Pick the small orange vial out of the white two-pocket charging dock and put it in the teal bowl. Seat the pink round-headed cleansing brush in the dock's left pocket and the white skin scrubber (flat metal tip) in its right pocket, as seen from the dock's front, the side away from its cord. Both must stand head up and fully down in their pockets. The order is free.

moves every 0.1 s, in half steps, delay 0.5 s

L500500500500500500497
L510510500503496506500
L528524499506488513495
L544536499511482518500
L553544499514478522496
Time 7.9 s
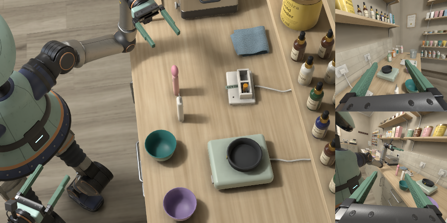C559 R399854418542508591591493459080e335907380 L478841524553509416416498446080e435907575

L555548501514476524500
L557550503514476526496
L557550503514476526500
L557550501514476526495
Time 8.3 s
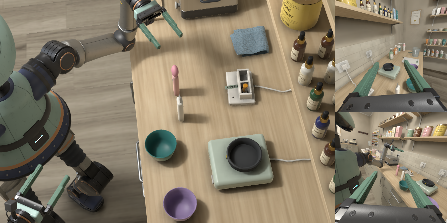C559 R399854418542508590591493459080e335907380 L483845524557515419419494441072e435906575

L555550501514476524500
L553550501514476524496
L553550501514476526500
L553548501514476526496
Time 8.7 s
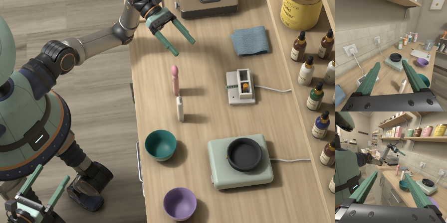C559 R399854418542508590591493459080e335907380 L496856524566537435434487426064e434900581

L551548504514476524500
L549548504514476526495
L550548506514476526500
L552548506514474524496
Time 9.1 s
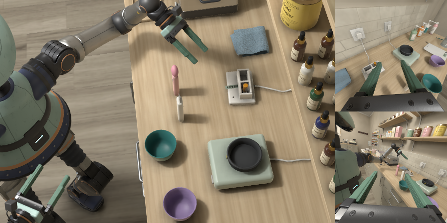C559 R399854418542508590591493459080e335907380 L509867524567557452452484414055e434888585

L551548504512476524500
L551546502512476526495
L551550502514476526500
L555558499514476524500
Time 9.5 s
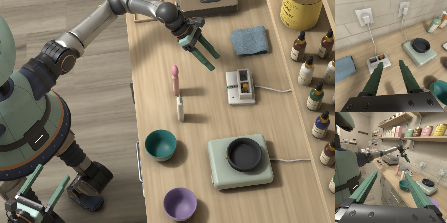C559 R399854418542508590591493459080e335907380 L520878526562574472472488405046e434860587

L551562500511482518500
L543564501506488513500
L529550501503494508500
L516528501
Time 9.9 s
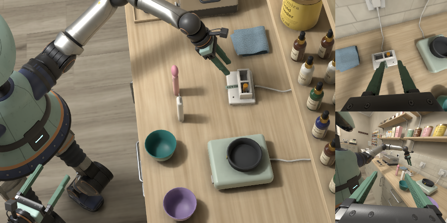C559 R399854418542508590591493459080e335907380 L531888526549587491492495400037e441840569

L508512501
L502506502
hold
L500500500
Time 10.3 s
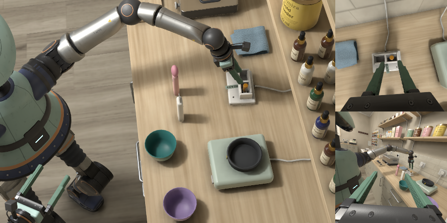C559 R399854418542508590591493459080e335907380 L540901526539592501503500400037e451843552

hold
hold
L506522497500498500497
L512540496
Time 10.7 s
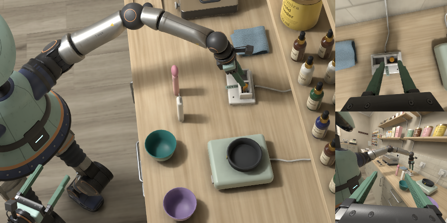C559 R399854418542508590591493459080e335907380 L541903526539592501503500400037e451844551

L516544497500498500492
L514538500500500498493
L510524500
L506512499
L502504500
hold
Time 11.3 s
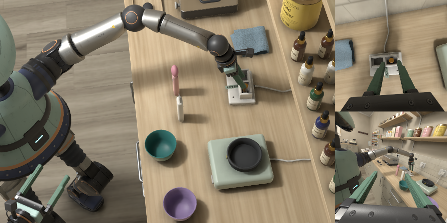C559 R399854418542508590591493459080e335907380 L543909526539592502504500400030e453848549

hold
L500500500500500500482
hold
hold
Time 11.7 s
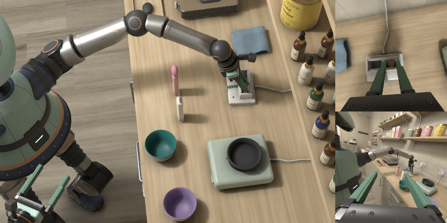C559 R399854418542508590591493459080e335907380 L545914525540592501504500400027e454850548

hold
L500496500
L500474500
L502450500
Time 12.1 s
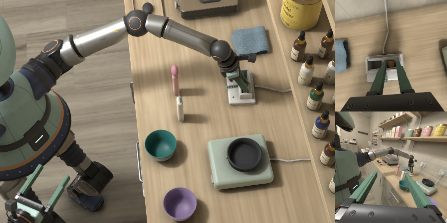C559 R399854418542508590591493459080e335907380 L545914526540592501504500400018e454850548

L500448500
L500460498
L500476500
L500490500
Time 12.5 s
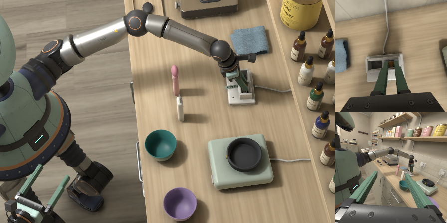C559 R399854418542508590591493459080e335907380 L545913526540592501504500400016e454849548

L500496500
hold
hold
hold
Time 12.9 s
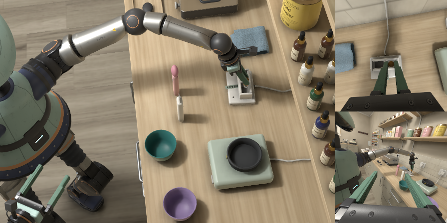C559 R399854418542508590591493459080e335907380 L545903525540592501504500400016e453846547

L479488483e491488518
L454478465500504500500
L433478450500506500500
L419490440500508502500
L412496436500508502500
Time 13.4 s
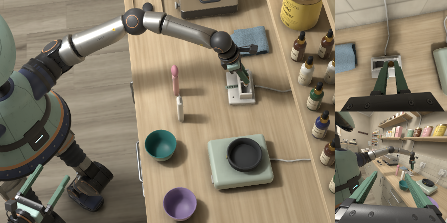C559 R399854418542508590591493459080e335907380 L545902526540592501504500400016e453846546

L410496434500508502500e477472520
L412496436500508502500
L412496436498508502500
L412496434498508502500
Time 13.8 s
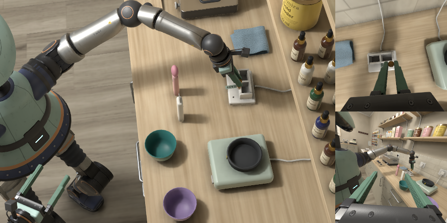C559 R399854418542508591591493459080e335907380 L534898517541591500501500400016e448838554

L412494436500508502500
L414494435500508502500
L414496435500508502500e495486483
L412496434500508502500e508504487
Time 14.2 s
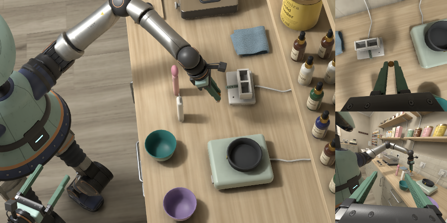C559 R399854418542508591591493459080e335907380 L515897503540591498495500400016e443832557

L412496436500508502500e511506480
L414498435498508500500e513506471
L419504439498508500500e519512466
L442518457e517512471
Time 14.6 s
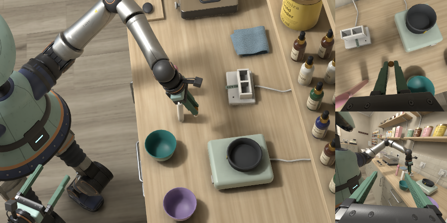C559 R399854418542508591591493459080e335907380 L496896489540592496489501401016e440826553

L465530475500504502500e516516477
L486524490e515518491
L495516497e512516500
Le506508501
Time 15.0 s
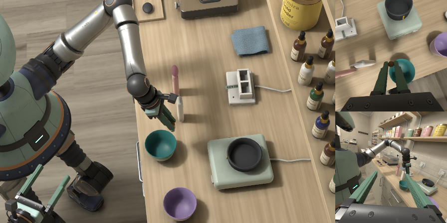C559 R399854418542508591591493459080e335907380 L476895474540592493483500401016e443828547

hold
hold
hold
L502528502
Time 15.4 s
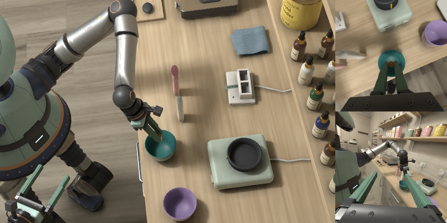C559 R399854418542508590591493459080e335907380 L470900469539592493480500402016e446831544

L504556501
L504570501
L500566502
L498546500e511520492
L500524500500500500514
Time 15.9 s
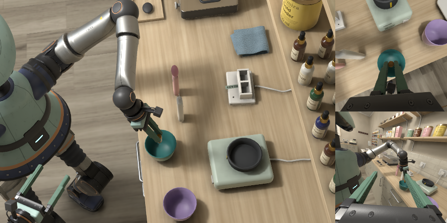C559 R399854418542508590591493459080e335907380 L470901469539592492480500402016e447832544

L500510500
hold
hold
hold
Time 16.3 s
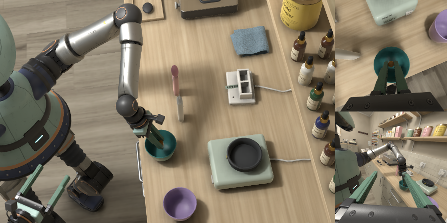C559 R399854418542508590591493459080e335907380 L471916470539592493480501402016e449836541

hold
L500466500
L503432504500498500504
L507410517500494500500
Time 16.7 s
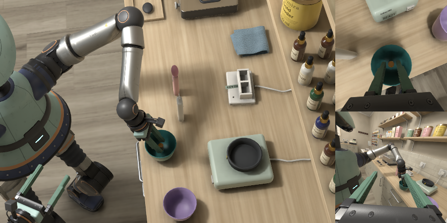C559 R399854418542508590591493459080e335907380 L471918470539592493480501402030e450837541

L512408536500490500509e479482546
L518422562500482500500e482494560
L524438585500476498510e481506570
L526452597502472498500
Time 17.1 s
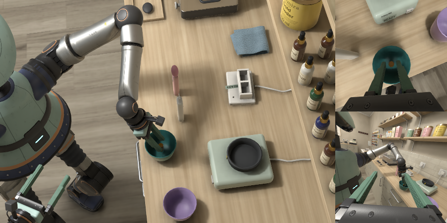C559 R399854418542508591591493459080e335907380 L471910470539592493481500402034e448834543

L526460597502472500506
L523472579502476500500
L520484558502482500500
L513494532
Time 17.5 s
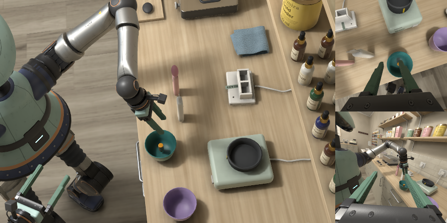C559 R399854418542508591591493459080e335907380 L474893483540592497493500400052e443833555

L506502511
L502504502500498498500
hold
hold
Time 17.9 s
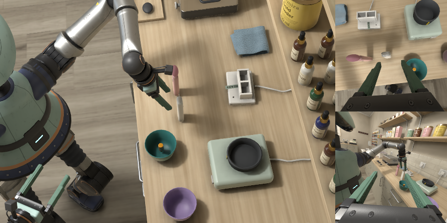C559 R399854418542508591591493459080e335907380 L479886500540592504511500401058e440836567

hold
L512530502502500500497
L527562504502500498500
L533578505500500498493e518532501
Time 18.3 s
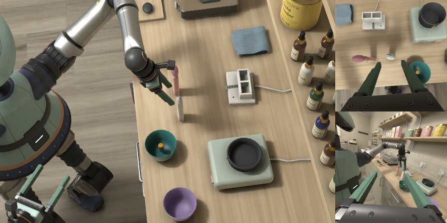C559 R399854418542508591591493459080e335907380 L480887502540591505513500401058e440837568

L531572503498500500491e516532501
L523550502e512520496
L512526502e506510499
L504510501500500498500
hold
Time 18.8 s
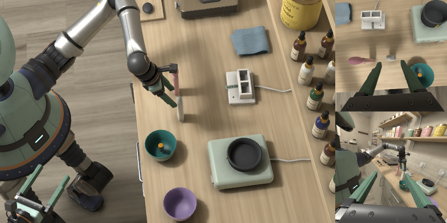C559 R399854418542508590591493459080e335907380 L484895502541591506513501401051e442841568

hold
L500498500500500500460
L500498500500500500460
L500500500500500500460
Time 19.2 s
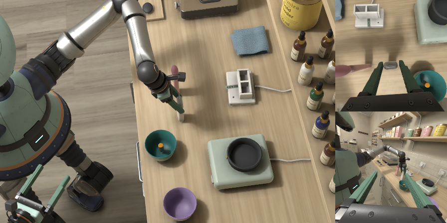C559 R399854418542508590591493459080e335907380 L488905503541591506513500401046e444844568

hold
L500496500
L500474500
L500450498
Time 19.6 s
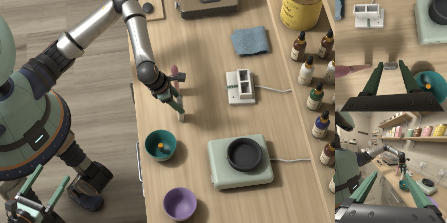C559 R399854418542508590591493459080e335907380 L488905503541591506513500401037e444844568

L500446498
L500458500
L500476500
L500488500
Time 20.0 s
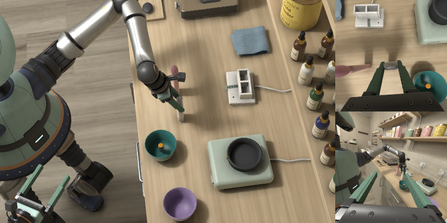C559 R399854418542508590591493459080e335907380 L488903503541591506513500401035e443843568

hold
L502498500
hold
hold
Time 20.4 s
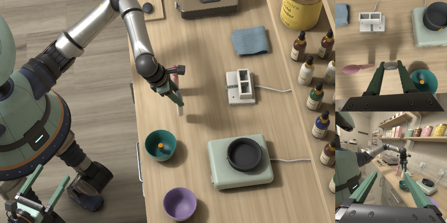C559 R399854418542508590591493459080e335907380 L488894503541591506513500401035e442840568

L513478506
L533460513500502500500
L559464523
L580478531500504500500e508510497
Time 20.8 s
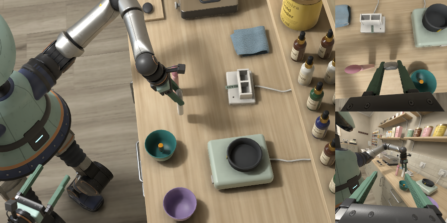C559 R399854418542508590591493459080e335907380 L488893503541591506513500401035e442840567

L593490535e511514492
L593494535502504498500e512508486
L593494535502504498500e513504480
L595494537500504498500
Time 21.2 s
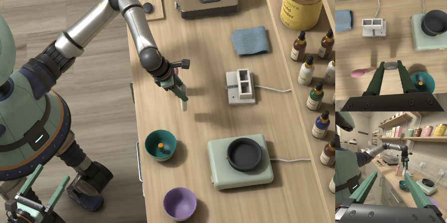C559 R399854418542508590591493459080e335907380 L493888505541591505512500401035e441839568

L595494537500504498500
L593494535502504498500
L584496533502504498500
L580498531
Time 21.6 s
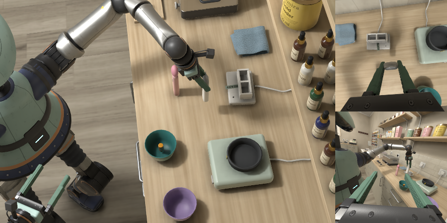C559 R399854418542508590591493459080e335907380 L513886512541591504509501400035e443841565

L567506523500502498500
L549518516502502498500
L530520509502502498500
L511516504
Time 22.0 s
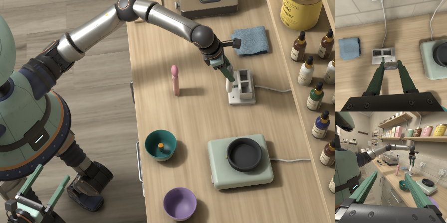C559 R399854418542508590591493459080e335907380 L535885521540591503506501400035e449842554

L500508502
L500504500
hold
hold
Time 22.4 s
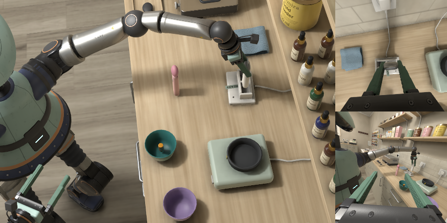C559 R399854418542508590591493459080e335907380 L546888525541591503504501400035e454846543

hold
L496510499498502500500
L494522499496502503500
L496528501
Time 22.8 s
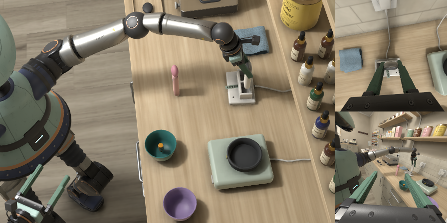C559 R399854418542508590591493459080e335907380 L546890525541591503504501400035e454847543

L498532498
L500534500
L500530500
L500520500
L498510500500500500513
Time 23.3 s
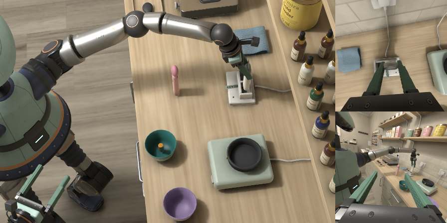C559 R399854418542508590591493459080e335907380 L546893525540591501503499400035e454848546

L498504500
hold
hold
hold
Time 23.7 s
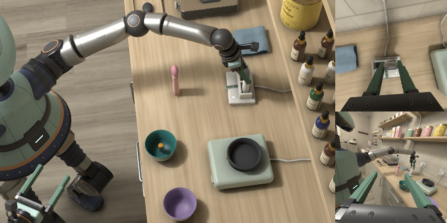C559 R399854418542508590591493459080e335907380 L546900525540591501503499400035e454850548

hold
hold
hold
hold
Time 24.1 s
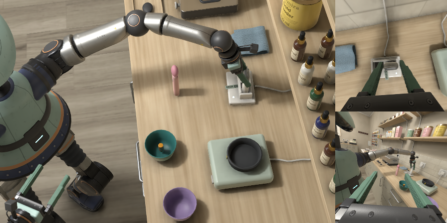C559 R399854418542508590591493459080e335907380 L546900525540591501503499400048e454850548

hold
L488470500e494492513
L473438498
L457416499
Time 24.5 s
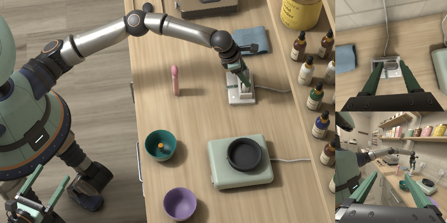C559 R399854418542508590591493459080e335907380 L546900525540591501503499400048e454850548

L447414499
L427430500500498500500
L409454503500496502503
L397476505500494502500e464508577
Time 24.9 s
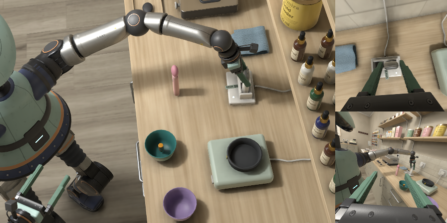C559 R399854418542508590591493459080e335907380 L544896525540591501504499400048e452847551

L393494506500494502500
L389502504500494502500
L387502505500494502504
L389502504500494502500
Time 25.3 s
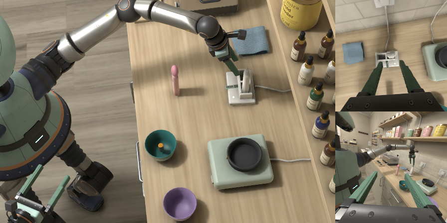C559 R399854418542508591591493459080e335907380 L530879525541591501504499400049e445840563

L390502506499494504500
L388506507499492504500
L395510505500494502500
L422522505500496502500
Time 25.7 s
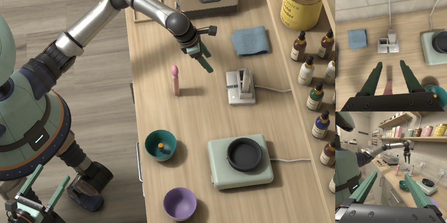C559 R399854418542508591591493459080e335907380 L506877526541591503509500400055e438847578

L454532504501496504503
L480528501
L494516501
hold
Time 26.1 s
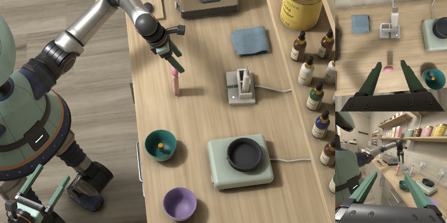C559 R399854418542508591591493459080e335907380 L483878528541591505514499401055e434856585

hold
hold
hold
hold
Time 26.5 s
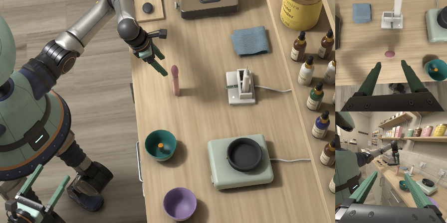C559 R399854418542508591591493459080e335907380 L474883528541591506516499401058e434860587

L511522502502500500500
L523546506502500500494
L532566507
L534574507500500500494
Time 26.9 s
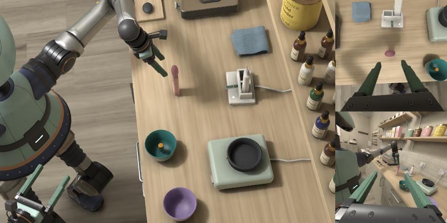C559 R399854418542508590591493459080e335907380 L474883528540591506516499401058e434861587

L527564506
L521548503
L512530502
L506516501
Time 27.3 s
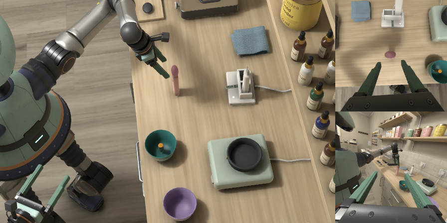C559 R399854418542508590591493459080e335907380 L477890529540591507516500401052e434867587

hold
L502500500500500500497
L500500500500500500460
L500500500500500500460
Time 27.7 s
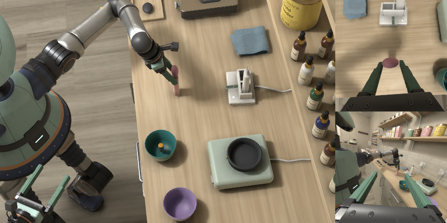C559 R399854418542508590591493459080e335907380 L483902530540592507516501401048e434873588

L500500500500500498464
hold
L500494500500500500500
L500474500
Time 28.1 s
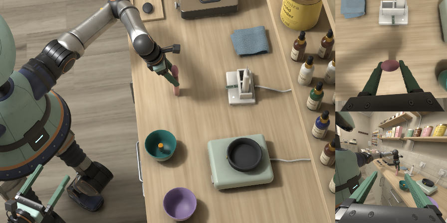C559 R399854418542508590591493459080e335907380 L484904530540591507516500401045e434874588

L500450500
L500446500
L500460500
L502476500
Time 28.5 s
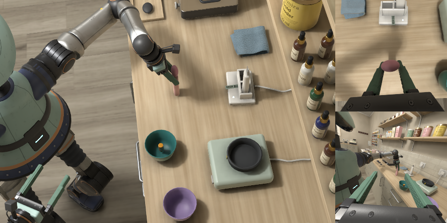C559 R399854418542508590591493459080e335907380 L484904530540591507516500401035e434874588

L500488500
hold
L500498500
hold
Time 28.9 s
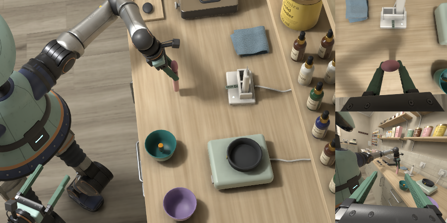C559 R399854418542508590591493459080e335907380 L483896530540591507516500401035e434868587

hold
L514478502
L533460505500502500500e505468491
L562464508500504500500
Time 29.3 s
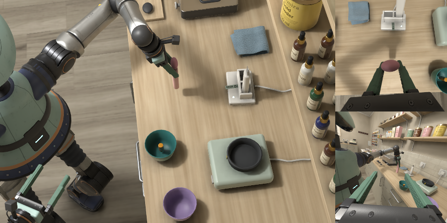C559 R399854418542508590591493459080e335907380 L484893530540591507516500401035e435866587

L587482514500506500500
L598490516500506498500
L600494516502506498500
L598494514502506498500
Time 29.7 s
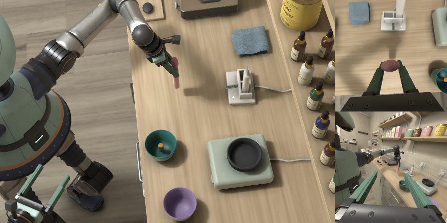C559 R399854418542508590591493459080e335907380 L485891531540591507516501401035e435864587

L600494516500506498500
L598494516500506498500
L598494516
L592496515502504498500
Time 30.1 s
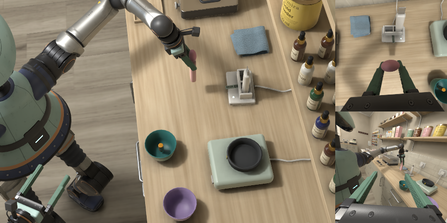C559 R399854418542508590591493459080e335907380 L502886533539592505512500401035e437855583

L584500514502506498500
L569506513
L552516508500502498500
L533522505500502498500
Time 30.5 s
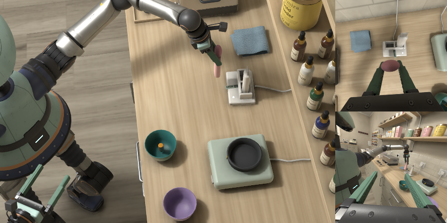C559 R399854418542508590591493459080e335907380 L523884536540592504508501400035e441846573

L515516504
L502508502
L498504500
hold
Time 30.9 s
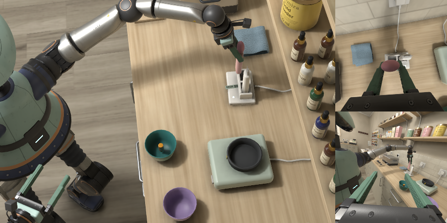C559 R399854418542508590591493459080e335907380 L542885539540592502504501400035e451845553

hold
hold
L498512500500500502500
L496524499
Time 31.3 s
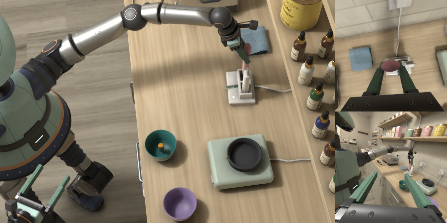C559 R399854418542508590591493459080e335907380 L545888539541591502503501400035e452846552

L496530499498500502500
L498530498
L498532500
L500532500
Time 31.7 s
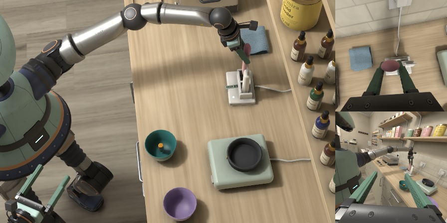C559 R399854418542508590591493459080e335907380 L545889539540591502503501400035e452847552

L500520500e502514510
L500510500500500500510
L500504500500500500507
L500504500
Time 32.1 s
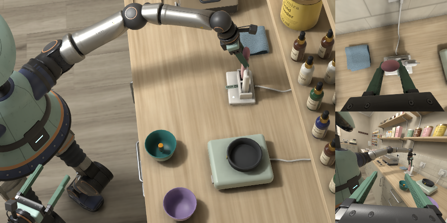C559 R399854418542508590591493459080e335907380 L544896539539592501503500400035e452849555

hold
hold
hold
hold
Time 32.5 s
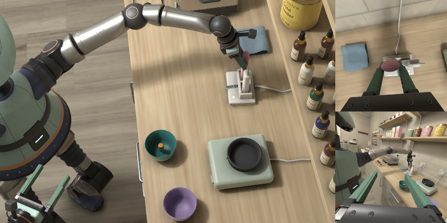C559 R399854418542508591591493459080e335907380 L544899539539592502503500400041e452851556

hold
L490476500
L480450499
L469432499
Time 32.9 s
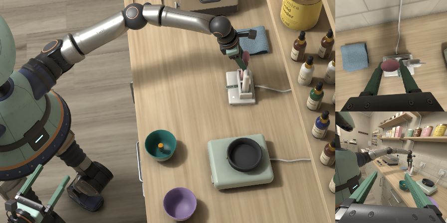C559 R399854418542508590591493459080e335907380 L544900539539592501503500400042e452851556

L465424500500500500512
L465416498
L465418498500500500529
L469426497
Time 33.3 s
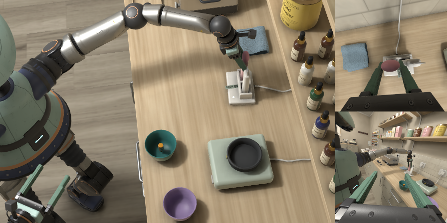C559 R399854418542508590591493459080e335907380 L544898539539592501503500400042e451850557

L475442498500500502517
L484462499
L492482499
hold
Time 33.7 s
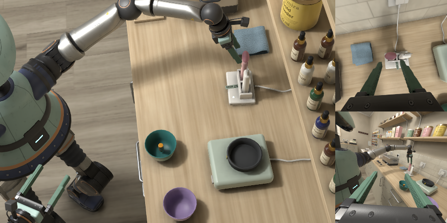C559 R399854418542508591591493459080e335907380 L537881539540592501503500400054e447843561

hold
L500500500
hold
hold
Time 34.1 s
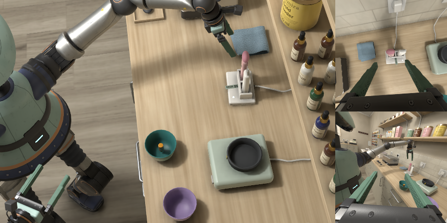C559 R399854418542508591591493459080e335907380 L531868538539592501503500400080e444837561

hold
hold
hold
hold
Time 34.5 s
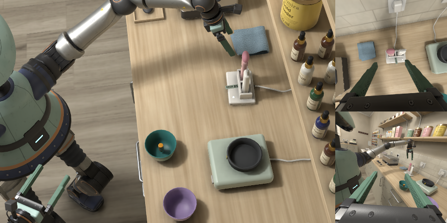C559 R399854418542508591591493459080e335907380 L531868539539592501503500400080e444837561

hold
hold
hold
hold
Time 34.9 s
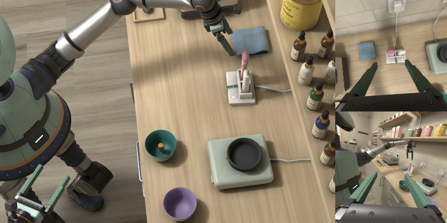C559 R399854418542508590591493459080e335907380 L531868539539592501503500400080e444837561

hold
hold
hold
hold
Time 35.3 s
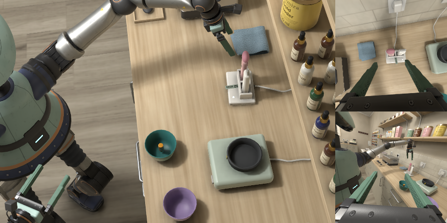C559 R399854418542508590591493459080e335907380 L531868539539592501503500400080e444837561

hold
hold
hold
hold
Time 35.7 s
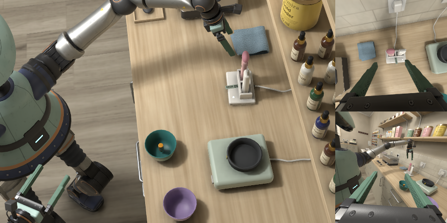C559 R399854418542508590591493459080e335907380 L531868539539592501503500400080e444837561

done
